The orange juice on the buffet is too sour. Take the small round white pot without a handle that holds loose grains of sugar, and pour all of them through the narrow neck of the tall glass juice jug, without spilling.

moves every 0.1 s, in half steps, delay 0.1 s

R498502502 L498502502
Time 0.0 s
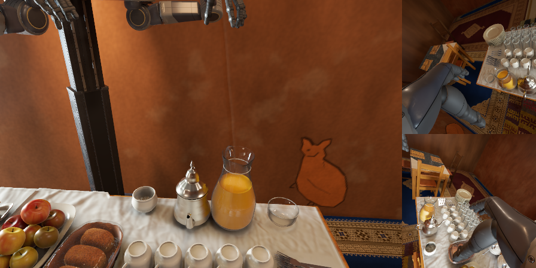C527 R414510421535594501568475431096t515488623i521606624m504606625r487607622l472604602e326517403 L514510453500600500434500575096t515512623i521394624m504394625r487393622l472396602e511501538

L492510499498498502500
L483524495495496503500
L469548491491494507500
L456572487487492508500
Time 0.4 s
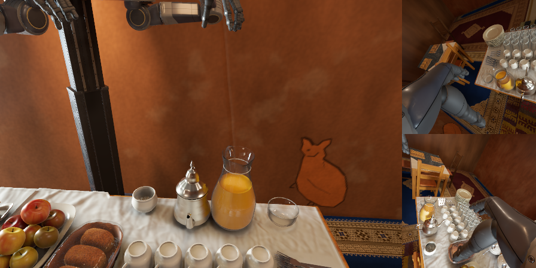C527 R413510421535594501568475431096t515488623i521606624m504606625r487607622l472604602e326517403 L512514452498600498432500574096t515512623i521394624m504394625r487393622l472396602e511503538

Re500500500 L448588485486492510500e503562507
L448592485486492510500e499562508
L450594486486492510500e495566505
L452594486488492510500e491570503
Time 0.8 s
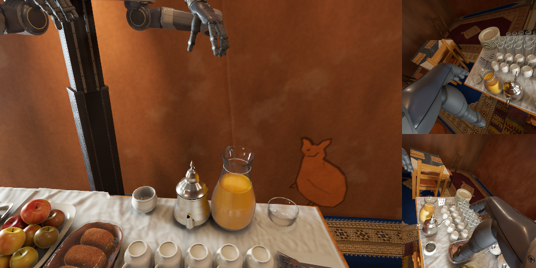C527 R413510421535594501568475431096t515488623i521606624m504606625r487607622l472604602e326517403 L501532448491599487428503569096t515512623i521394624m504394625r487393622l472396602e512516539

L451594488488492510500e489568506
L453596488489492508500e485568506
L455598489489492508500e479572505
L455598489489492508500e475572506
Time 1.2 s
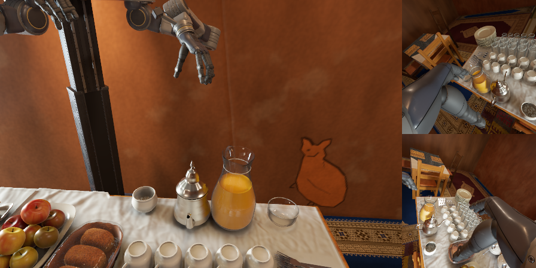C527 R413510421535594501568475431096t515488623i521606624m504606625r487607622l472604602e326517403 L490553445485596478423503564096t515512623i521394624m504394625r487393622l472396602e509531540

L457598489489492508500e470572509
L457598489489492508500e466572511
L459598489489494508500e460570512
L461600490489494506500e457568515
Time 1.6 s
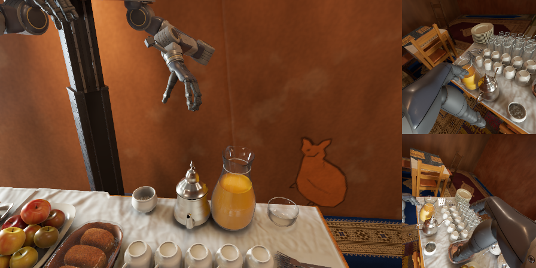C527 R413510421535594501568475431096t515488623i521606624m504606625r487607622l472604602e326517403 L480574441481593469420503559096t515512623i521394624m504394625r487393622l472396602e503547542

L461600490489492506500e451566514
L462600488489492508500e447562516
L463600488489492508500e443558515
L466600486489492508500e441556515
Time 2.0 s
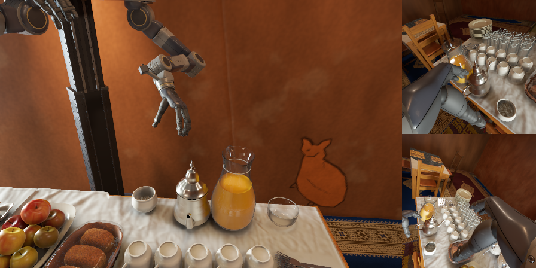C527 R413510421535594501568475431096t515488623i521606624m504606625r487607622l472604602e326517403 L472596438477589460416503555096t515512623i521394624m504394625r487393622l472396602e492561546

L466602486486490510500e437552512
L468602485486490510500
L472598483486490510500
L476594484486490510500
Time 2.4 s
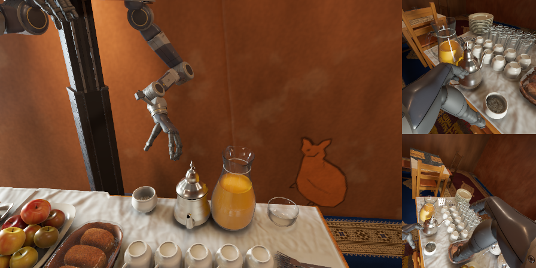C527 R413510421535594501568475431096t515488623i521606624m504606625r487607622l472604602e326517403 L465615435474583451413502549096t515512623i521394624m504394625r487393622l472396602e479573548

L480578487489492508500
L487554490491494507500e458520497
L495528495
L498510498
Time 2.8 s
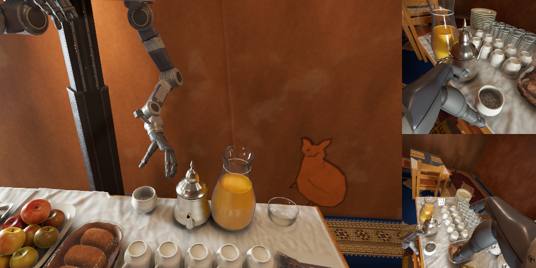C527 R413510421535594501568475431096t515488623i521606624m504606625r487607622l472604602e326517403 L461632431472577442410500544096t515512623i521394624m504394625r487393622l472396602e465580549

hold
hold
L500502500
L494506487498500500500
L486514471
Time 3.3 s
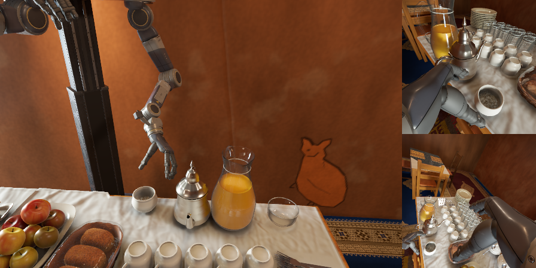C527 R413510421535594501568475431096t515488623i521606624m504606625r487607622l472604602e326517403 L461632431472577442410500544096t515512623i521394624m504394625r487393622l472396602e464581548

L481528458e473512457
L475542453500498500500e485508443
L477550458
L482554465
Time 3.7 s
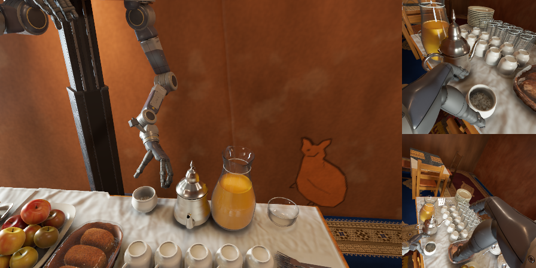C527 R413510421535594501568475431096t515488623i521606624m504606625r487607622l472604602e326517403 L457638422472576442410500543096t515512623i521394624m504394625r487393622l472396602e460583539

L488554474
L491548482
L494536489
L497522493
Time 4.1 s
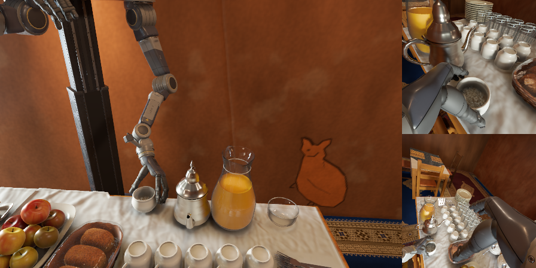C527 R413510421535594501568475431096t515488623i521606624m504606625r487607622l472604602e326517403 L454649416472576441410500543096t515512623i521394624m504394625r487393622l472396602e460582528

L498512498
hold
hold
Lt500497501i500503501m500503500r500503500l500502501
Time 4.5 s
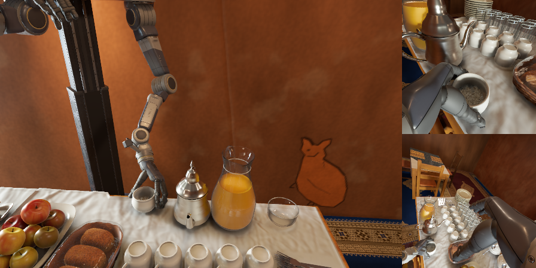C527 R413510421535594501568475431096t515488623i521606624m504606625r487607622l472604602e326517403 L453652415472576441410500543096t515512623i521394624m504394625r487393622l472396602e460581525

Lt500489501i500511501m500512500r500512500l500509504
Lt500488501i500511501m500512500r500512500l500508504
Lt500488500i500511500m500512500r500512500
Lt500501500m500506500r500506500l501505502
Lt501487502i500505501m500502500
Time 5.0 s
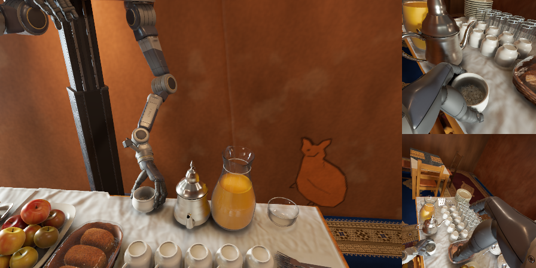C527 R413510421535594501568475431096t515488623i521606624m504606625r487607622l472604602e326517403 L453652415472576441410500543082t515503624i521406625m504405625r488406622l472404606e460581525

Lt501470501i499511501m500505500
Lt502456497i499517501m500508500
L500500502t501460497i499519501m500510500
L500490502i499521500m501513499r500506500
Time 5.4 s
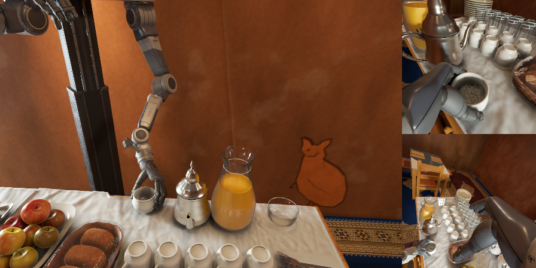C527 R413510421535594501568475431096t515488623i521606624m504606625r487607622l472604602e326517403 L453652415472576441410500543080t516500625i521405626m503404625r488409622l473408608e460581525

L500478502i499522500m501514499
L500460500e507500517
L500442502e511498522
L500432502
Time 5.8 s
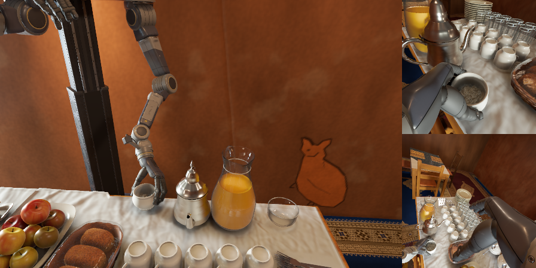C527 R413510421535594501568475431096t515488623i521606624m504606625r487607622l472604602e326517403 L453647415472576441410500543079t515499625i521406626m503405625r487410622l473408608e460582528

L500434502
L500448500
L500462500
L500478500
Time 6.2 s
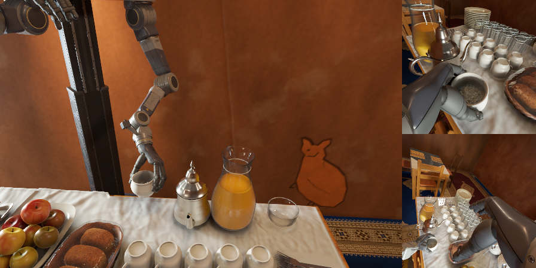C527 R413510421535594501568475431096t515488623i521606624m504606625r487607622l472604602e326517403 L453633415472576441410500543079t515499625i521406626m503405625r487410622l473408608e461581532

hold
hold
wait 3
L500502502
hold
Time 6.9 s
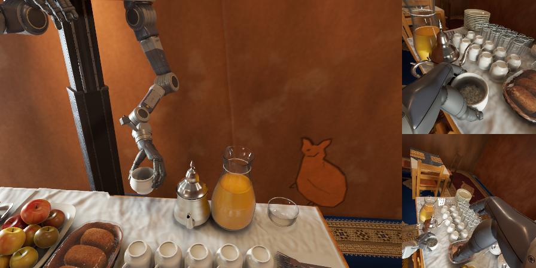C527 R413510421535594501568475431096t515488623i521606624m504606625r487607622l472604602e326517403 L453631415472576441410500543079t515499625i521406626m503405625r487410622l473408608e462581532

hold
hold
L502482502500502500500e512496502
L510460502
L524432502502504500500
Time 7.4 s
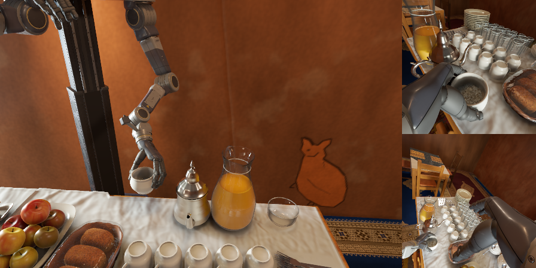C527 R413510421535594501568475431096t515488623i521606624m504606625r487607622l472604602e326517403 L453629415472576441410500543079t515499625i521406626m503405625r487410622l473408608e463581532

L532414501502506500500e544482503
L544406501502508500500e559472500
L557410501502508500500t500463496m502513499r501504500e563466498
L567418501502508498500e567460499
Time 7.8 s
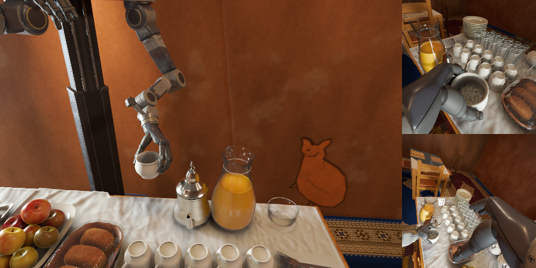C527 R413510421535594501568475431096t515488623i521606624m504606625r487607622l472604602e326517403 L460612415470577444412500547079t515499625i521406626m503405625r487410622l473408608e471577533

L575424500502508498500e569452497
L581432499505508495500e570444493
L587438500510506489500e567436489
L591448499512506486500e563434488
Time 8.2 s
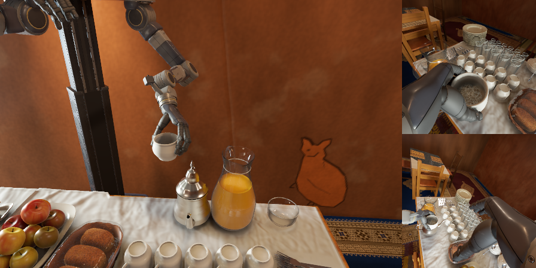C527 R413510421535594501568475431096t515488623i521606624m504606625r487607622l472604602e326517403 L476596415468579448415500552079t514500625i521406626m504405625r487410622l473408608e486567532

L593454499514506486500e557432487
L597462500515506484500t502462497e549432486
R500500502 L600466498517506483500
L602474498517506483500
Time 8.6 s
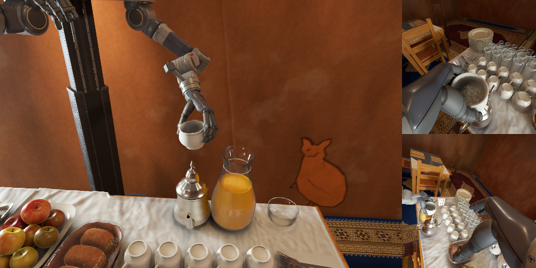C527 R413510421535594501568475431096t515488623i521606624m504606625r487607622l472604602e326517403 L497586415475587458417503556079t514500625i521406626m504405625r487410622l473408608e498553529

L602478498517506483500
L603484501517506483500
L601488500517506481500t503462497e515450470
L597494500519504481500e510454465
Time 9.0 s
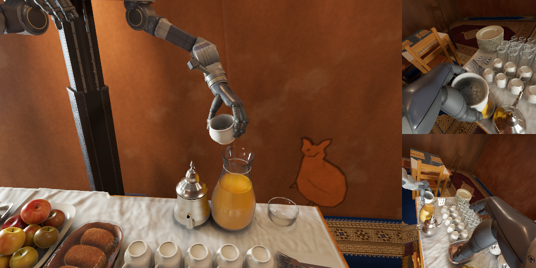C527 R414510421535594501568475431096t515488623i521606624m504606625r487607622l472604602e326517403 L520581414485594471421506561079t514500625i521406626m504405625r487410622l473408608e504541525

L587498498517504483500e504460462
L565500501512502488500e499476469
L540500501508502491500
L518500503
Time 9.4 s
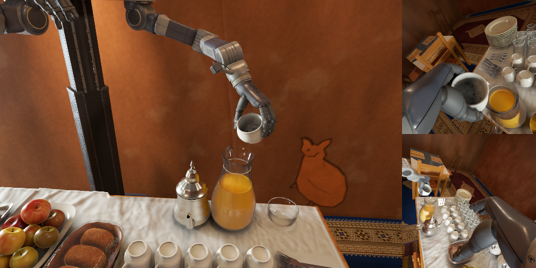C527 R414510420535594501568475431096t515488623i521606624m504606625r487607622l472604602e326517403 L540581414495598483424507564079t515500625i521406626m504405625r487410622l473408608e505533517

L504498503
hold
hold
hold
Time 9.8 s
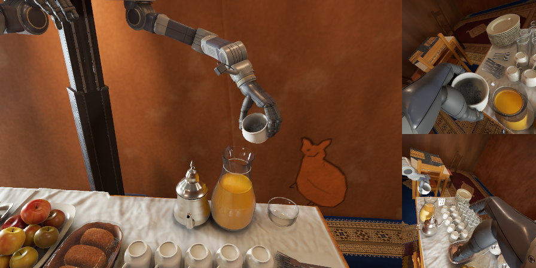C527 R414510421535594501568475431096t515488623i521606624m504606625r487607622l472604602e326517403 L542581414497599485424508565079t515500625i521406626m504405625r487411622l473408608e505532516

hold
hold
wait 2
L498500502505504493500
L498500498510508487500
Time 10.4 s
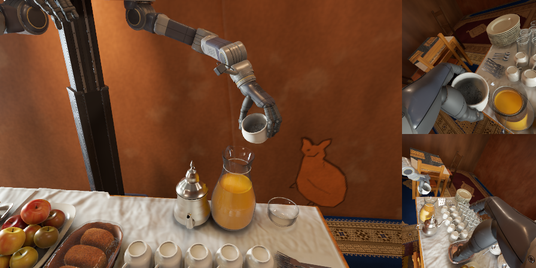C527 R414510421535594501568475431096t515488623i521606624m504606625r487607622l472604602e326517403 L542581414497599485424508565079t515500625i521406626m504405625r487411622l473408608e504532516

L499498494515512480500
L501498494516516474500
L499498492517518472500
L497502491517518470500
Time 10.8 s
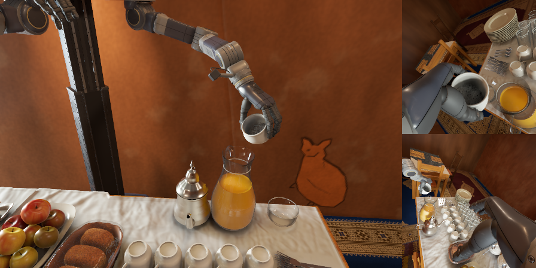C527 R414510420535594501568475431096t515488623i521606624m504606625r487607622l472604602e326517403 L543581413510599494432511572079t516500625i521406626m504405625r488411622l473408608e504530513

L495502491515518470500e498486486
L493502491515518470500
L493500491515518468500i498521501m501512500r501502500
L491502490513518468500
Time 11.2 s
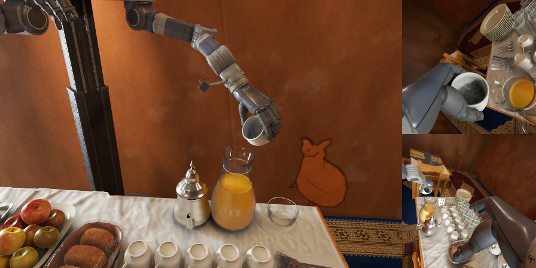C527 R414510420535594501568475431096t515488623i521606624m504606625r487607622l472604602e326517403 L543582411532595503445515582079t516500625i521406626m504405625r488411622l473408608e503528509

L491504492513516468500
L491506492513514468500i498521500r500504500
L489504492511516467500
L487504492509516469500e496498489
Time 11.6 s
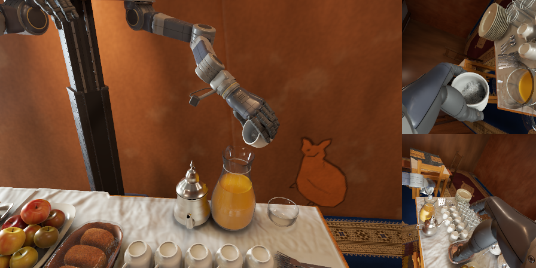C527 R414510421535594501568475431096t515488623i521606624m504606625r487607622l472604602e326517403 L542582409554584507460518590079t516500625i521406626m504405625r488410622l473408608e502528507

L489504494509514471500t500462497r501502500e496496489
L489502494507512471500
L488504496507512473500
L488504496506512477500
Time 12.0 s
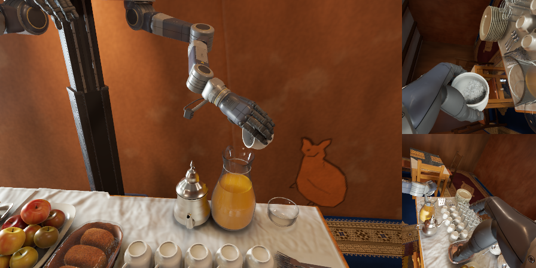C527 R414510420535594501568475431096t515488623i521606624m504606625r487607622l472604602e326517403 L541582407573569505474520595079t516500625i521406626m504405625r488411622l473408608e501528505

L492504499506510479500
L492502499503508480500
L492502499503508480500
L492500499503508482500
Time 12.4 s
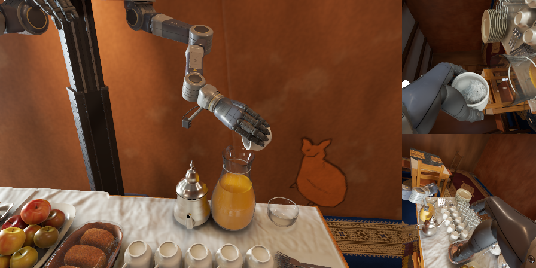C527 R414510420535594501568475431096t515488623i521606624m504606625r487607622l472604602e326517403 L540583406583555501485520597079t516500625i521406626m504405625r488410622l473408608e500530504

L492500501503508484500t499462497r501503500
L492500501501508484500
L492502501501508482500
L492502499501506484500
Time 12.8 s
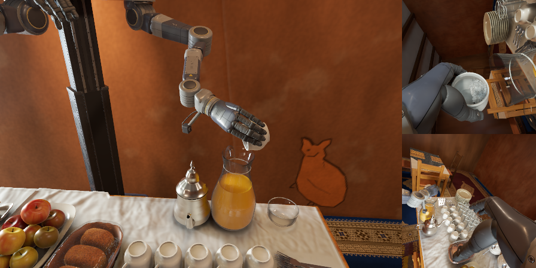C527 R414510420535594501568475431096t515488623i521606624m504606625r487607622l472604602e326517403 L538582405590544497494519598079t516500625i521406626m504405625r488411622l473408608e499531504

L494502499501506484500
L494502501501508484500e499498496
L492502501501508484500
L492500501501508484500
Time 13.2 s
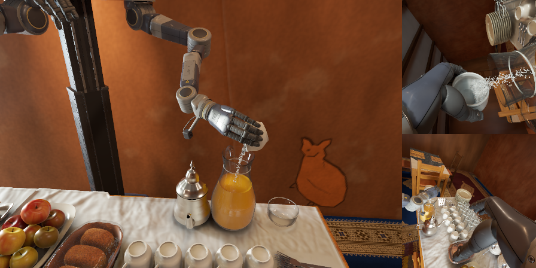C527 R414510420535594501568475431096t515488623i521606624m504606625r487607622l472604602e326517403 L537582405594533492502519598079t516500625i521407626m504405625r488411622l473408608e499532503

L491502503501506484500
L493502503501506484500t498462497r500503500
L494502501501508482500
L494500501499508482500
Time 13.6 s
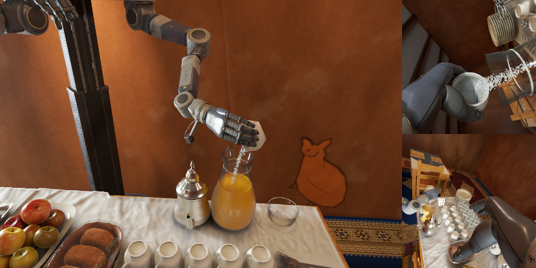C527 R414510420535594501568475431096t515488623i521606624m504606625r487607622l472604602e326517403 L536582404597521487509518598079t516500625i521407626m504405625r488411622l473408608e498533503

L491502503499508484500
L491502503499506484500
L493502503499506484500
L492502501499508484500
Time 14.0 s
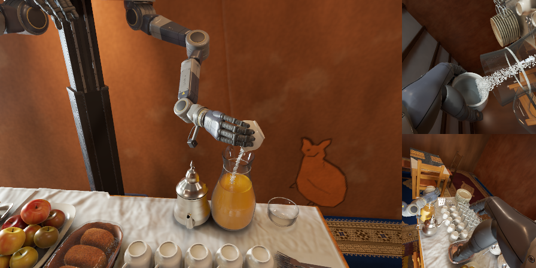C527 R414510420535594501568475431096t515488623i521606624m504606625r487607622l472604602e326517403 L535582404598510482517517597079t515500625i521407626m504405625r488410622l473408608e497535502

L492502501499508484500
L489504502499508482500
L489504502497508481500
L491504503497508481500e493522505
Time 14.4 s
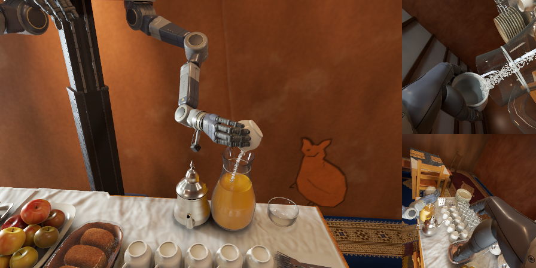C527 R414510420535594501568475431096t515488623i521606624m504606625r487607622l472604602e326517403 L533582404597495475525515596079t515500625i521407626m504405625r488410622l473408608e496537502

L493502503499508484500e496522510
L495502505498506488500
hold
L498502502t501462497
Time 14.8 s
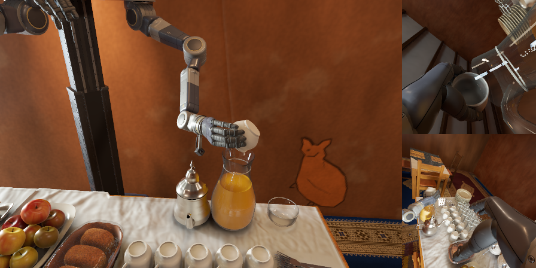C527 R414510421535594501568475431096t515488623i521606624m504606625r487607622l472604602e326517403 L531582404594483470532513594079t515500625i521407626m504405625r488410622l473408608e495541503

hold
hold
hold
hold
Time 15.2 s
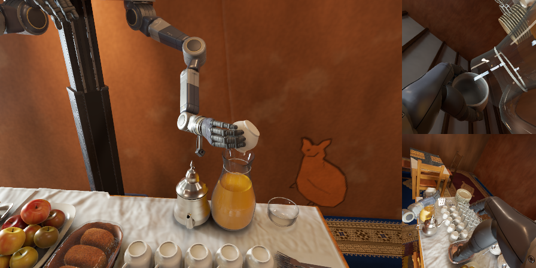C527 R414510420535594501568475431096t515488623i521606624m504606625r487607622l472604602e326517403 L531582404594483470533513594079t515500625i521407626m504405625r488410622l473408608e494541502

L502498502
hold
hold
hold
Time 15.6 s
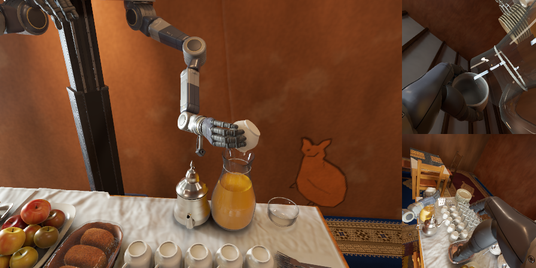C527 R414510420535594501568475431096t515488623i521606624m504606625r487607622l472604602e326517403 L531582404594483470532513594079t515500625i521407626m504405625r488410622l473408608e495541503

hold
hold
hold
hold
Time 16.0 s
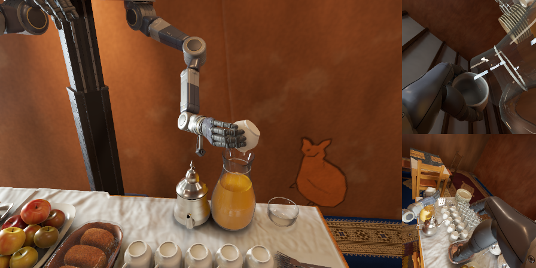C527 R414510420535594501568475431096t515488623i521606624m504606625r487607622l472604602e326517403 L531582404594483470532513594079t515500625i521407626m504405625r488410622l473408608e495541503

hold
hold
hold
Lt502462497
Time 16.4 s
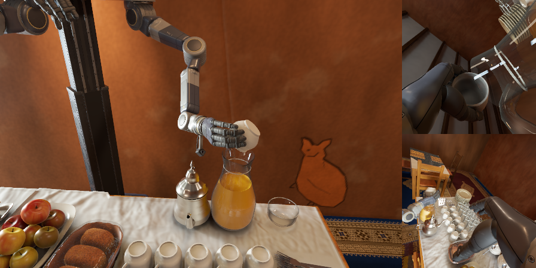C527 R414510420535594501568475431096t515488623i521606624m504606625r487607622l472604602e326517403 L531582404594483470532513594079t515500625i521407626m504405625r488410622l473408608e495541503

hold
L502500502499498504500
L504498501502496511500
L506494501503492519500
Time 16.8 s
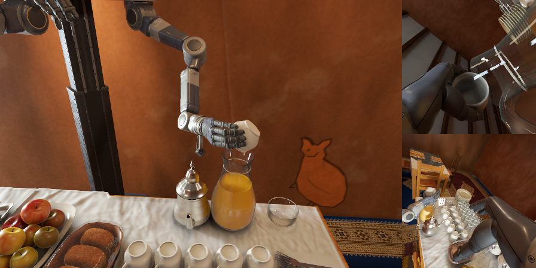C527 R414510420535594501568475431096t515488623i521606624m504606625r487607622l472604602e326517403 L532582404594484470532514594079t516500625i521407626m504405625r488411622l473408608e495541503

L510494500503488529500
L512494500503486533500
L514494502502484535500
L512498502502484535500
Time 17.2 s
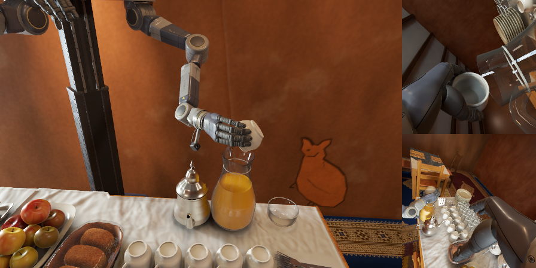C527 R414510421535594501568475431096t515488623i521606624m504606625r487607622l472604602e326517403 L534582404598503478521516596079t516500625i521407626m504405625r488411622l473408608e497538504

L512496502501486533500e508482501
L512496502499486532500e506482499
L512496504498484534500e505488497
L509496506498482534500e504488501
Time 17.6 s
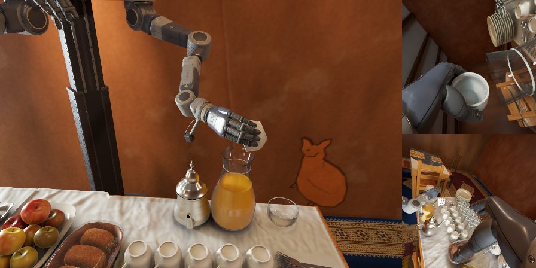C527 R414510420535594501568475431096t515488623i521606624m504606625r487607622l472604602e326517403 L537582405595528490505519598079t516500625i521407626m504405625r488411622l473408608e499535505

L507496505497482532500e502488498
L501496504495482532500t499462497r501502500
L493496505495482532500
L481494507493482531500
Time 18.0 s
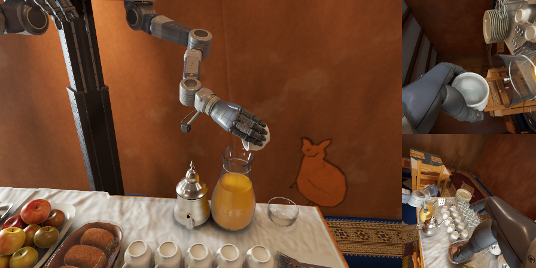C527 R414510421535594501568475431096t515488623i521606624m504606625r487607622l472604602e326517403 L538582406586552501487520597079t516500625i521407626m504405625r488411622l473408608e499533504

L470492507493482531500
L460494510491482531500
L448496508489480531500
L438498510489480529500e495502493
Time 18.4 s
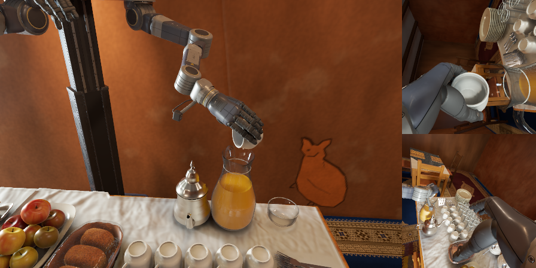C527 R414510420535594501568475431096t515488623i521606624m504606625r487607622l472604602e326517403 L532582407570571508469519593079t515500625i521407626m504405625r488410622l473408608e499533504

L430500509489480529500e493506493
L427504510487480528500r500504500e493512495
L425508510485480528500e492514497
L425510510485480528500
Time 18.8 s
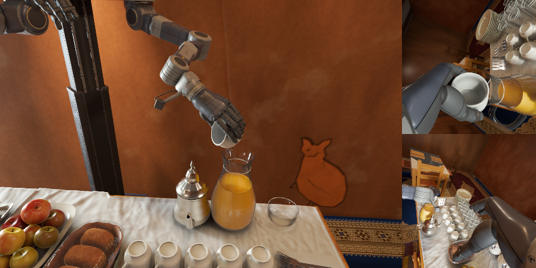C527 R413510420535594501568475431096t515488623i521606624m504606625r487607622l472604602e326517403 L517583409551585511451518585079t515500625i521407626m504405625r488410622l473408608e497535503

L425514510484480526500r501502500
L427518512484480526500
L429522513482480525500
L431524513480480525500r500503500
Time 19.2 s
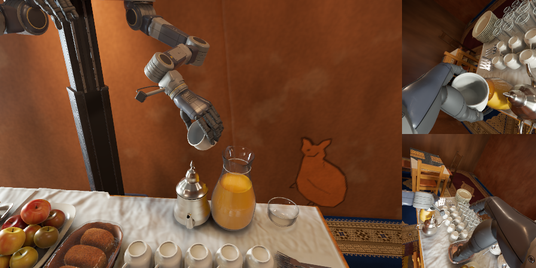C527 R414510420535594501568475431096t515488623i521606624m504606625r487607622l472604602e326517403 L500586411531595506435517574079t515500625i521407626m504405626r488410622l473408608e495540503

L433528511480480525500e485534508
L435530512480482523500
L435534512478482523500
L437536512476480522500
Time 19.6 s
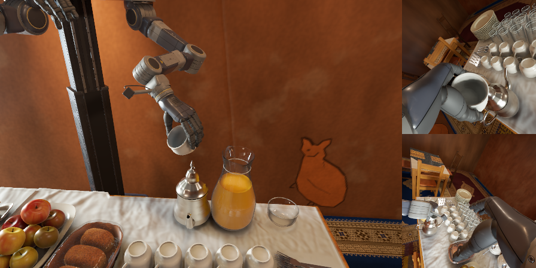C527 R414510420535594501568475431096t515488623i521606624m504606625r487607622l472604602e326517403 L485592413513599494422514562079t515500625i521407626m504405626r487410622l473408608e491549505

L440538510476482520500
L444542509476486520500
L448548508474492522500e478546537
L454552507470494523500t502463497i497520500e480546547
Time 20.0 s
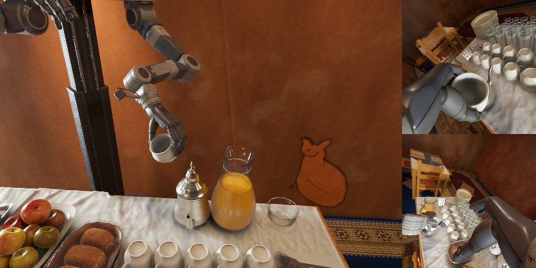C527 R413510421535594501568475431096t515488623i521606624m504606625r487607622l472604602e326517403 L471601415498597477413510548079t514500625i521407626m504405626r487410622l473408608e485560509

L458552507470496523500e475546555
L464554508470498521500e468546558
L468558507470498521500e464544559
L471566505472498520500e459540552
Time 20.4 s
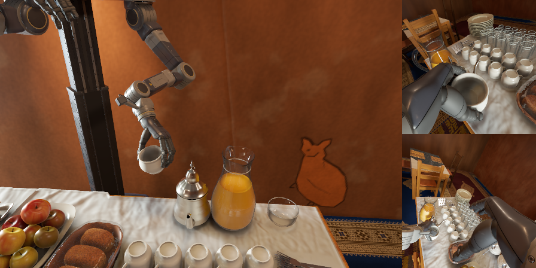C527 R414510421535594501568475431096t515488623i521606624m504606625r487607622l472604602e326517403 L462610415484590458411505544079t514500625i520407626m504405626r487410622l473408608e480570521

L473572506477498516500e457534542
L477584504486500512500e458528523
L479596503e461520502
L486594502498500500500e470512487
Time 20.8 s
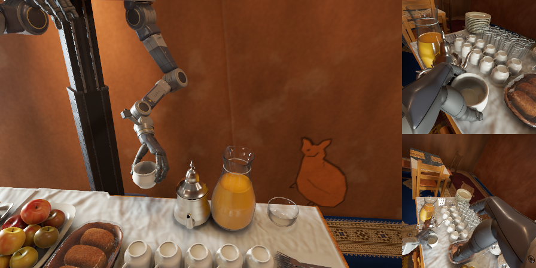C527 R413510421535594501568475431096t515488623i521606624m504606625r487607622l472604602e326517403 L455627415473577442410500543079t514500625i520407626m504405626r487410622l473408608e471577529

L491584503e477508480
L498570502e483504479
L500554502e487502480
L500538502
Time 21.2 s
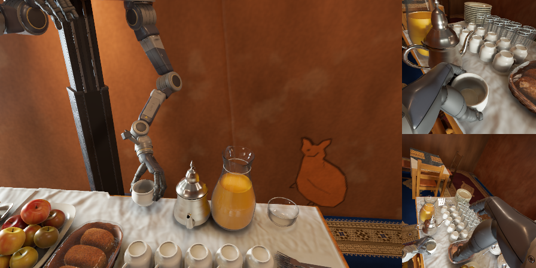C527 R413510420535594501568475431096t515488623i521606624m504606625r487607622l472604602e326517403 L453646415473576441410501543079t514500625i520407626m504405626r487410622l473408608e465579526

L500526502
L500514502
hold
hold
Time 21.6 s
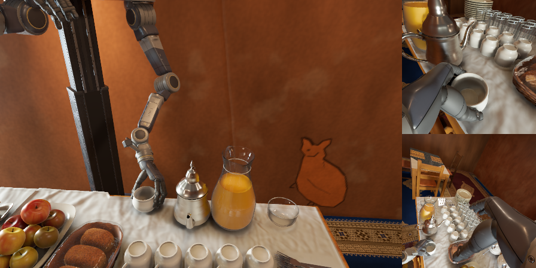C527 R413510421535594501568475431096t515488623i521606624m504606625r487607622l472604602e326517403 L453652415473576441410501543079t515500625i520407626m504405626r487411622l473408608e463579523

L500502500
Lt501464497i499519500l500502501
Lt500483501i499509501m501505500r500501500l500500501
Lt500501500i499500500m500500501r500499500
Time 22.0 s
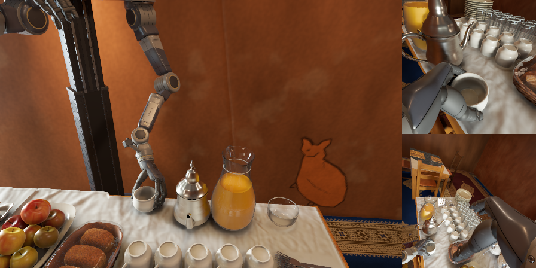C527 R413510421535594501568475431096t515488623i521606624m504606625r487607622l472604602e326517403 L453652415473576441410501543079t515500625i520406626m504405626r487411622l473408608e463579523

Lt500502500i500499500m500498500r500498500l500498499
Lt500502500i500497500m500497500r500497500l500496498
Lt500503500m500496499r500496500l500494497
Lt500508499i500495500m500492500r500487500l499488494
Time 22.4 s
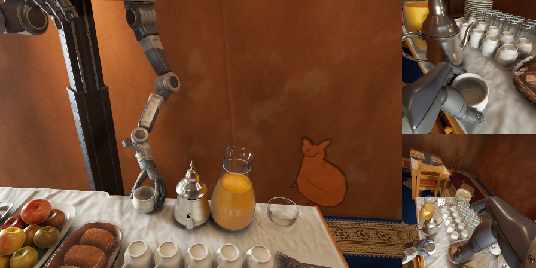C527 R413510421535594501568475431096t515488623i521606624m504606625r487607622l472604602e326517403 L453652415473576441410501543085t515503625i521404626m504403626r487408622l473409609e463579523

Li500494500m500492500r501490500l499489495
Lt500505499i500495499r501492500
Li500496499r500495500l499494497
Li500496499
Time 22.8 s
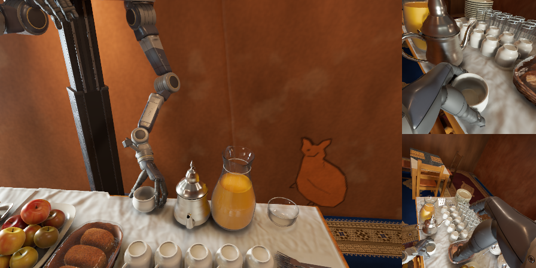C527 R413510421535594501568475431096t515488623i521606624m504606625r487607622l472604602e326517403 L453652415473576441410501543096t515511623i521396625m503394626r488397622l473399604e463579523

L500498502
L501488504i500499500
L504470511
L509448520e509504546
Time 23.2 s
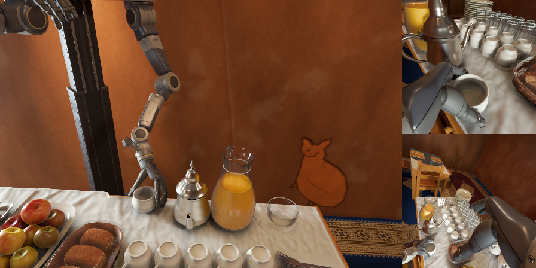C527 R413510421535594501568475431096t515488623i521606624m504606625r487607622l472604602e326517403 L453651416473576441410501543096t515512623i521394624m503394626r487393622l472396602e464580524

L514432529e511504557
L515426535e512502563
L518424539i500501500e517496559
L519424542e528488553
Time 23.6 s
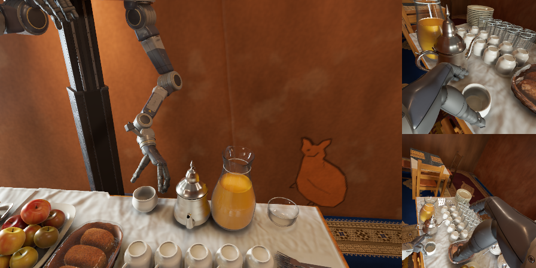C527 R413510421535594501568475431096t515488623i521606624m504606625r487607622l472604602e326517403 L456637421473576441410501543096t515512623i521394624m503394626r487393622l472396602e466580536

L519424542e537480545
L518426541e542476539
L517440535e537476532
L512458526e529480521
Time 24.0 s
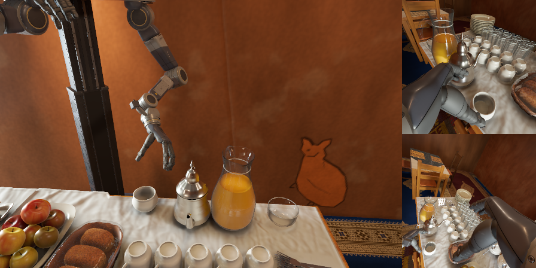C527 R413510421535594501568475431096t515488623i521606624m504606625r487607622l472604602e326517403 L460619430473576441410501543096t515512623i521395624m503394626r487393622l472396602e472577546

L506476515
L503492507
hold
L500502500
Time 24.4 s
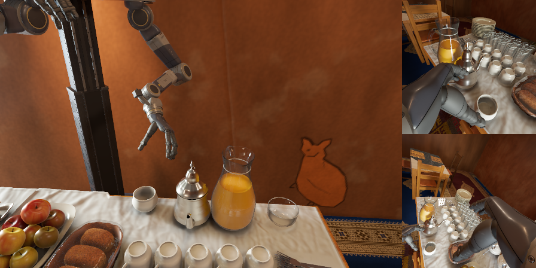C527 R413510421535594501568475431096t515488623i521606624m504606625r487607622l472604602e326517403 L462613434473576441410501543096t515512623i521395624m503394626r487393622l472396602e476574550

hold
hold
hold
L500502500
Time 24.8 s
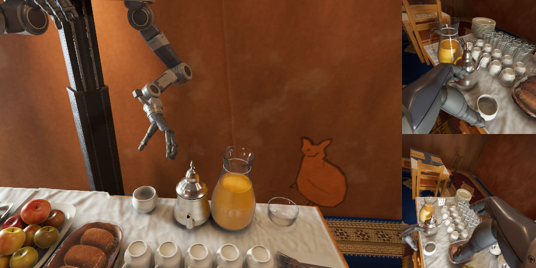C527 R413510421535594501568475431096t515488623i521606624m504606625r487607622l472604602e326517403 L462613434473576441410501543096t515512623i521395624m503394626r487393622l472396602e476574550

hold
hold
hold
L500502500
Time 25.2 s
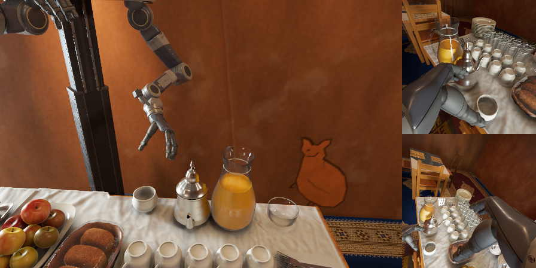C527 R413510421535594501568475431096t515488623i521606624m504606625r487607622l472604602e326517403 L462613434473576441410501543096t515512623i521395624m503394626r487393622l472396602e476574549

hold
hold
hold
hold
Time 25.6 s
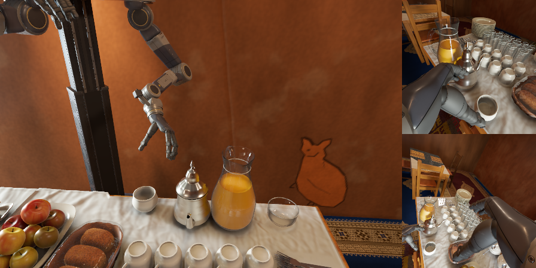C527 R413510421535594501568475431096t515488623i521606624m504606625r487607622l472604602e326517403 L462613433473576441410501543096t515512623i521395624m503394626r487393622l472396602e476574549

hold
hold
hold
hold
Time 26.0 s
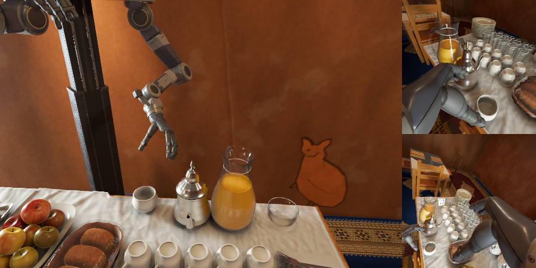C527 R413510421535594501568475431096t515488623i521606624m504606625r487607622l472604602e326517403 L462613433473576441410501543096t515512623i521395624m503394626r487393622l472396602e476574549

hold
hold
hold
hold
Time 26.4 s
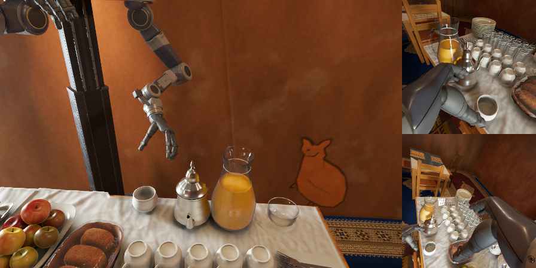C527 R413510421535594501568475431096t515488623i521606624m504606625r487607622l472604602e326517403 L462613433473576441410501543096t515512623i521395624m503394626r487393622l472396602e476574549

hold
hold
hold
hold
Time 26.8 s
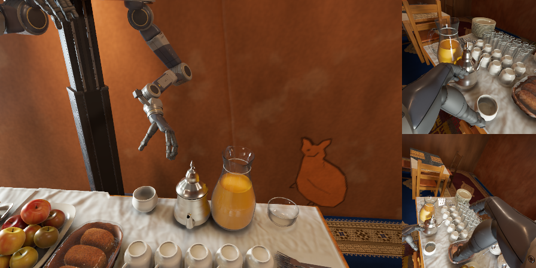C527 R413510421535594501568475431096t515488623i521606624m504606625r487607622l472604602e326517403 L462613433473576441410501543096t515512623i521395624m503394626r487393622l472396602e476574549

done
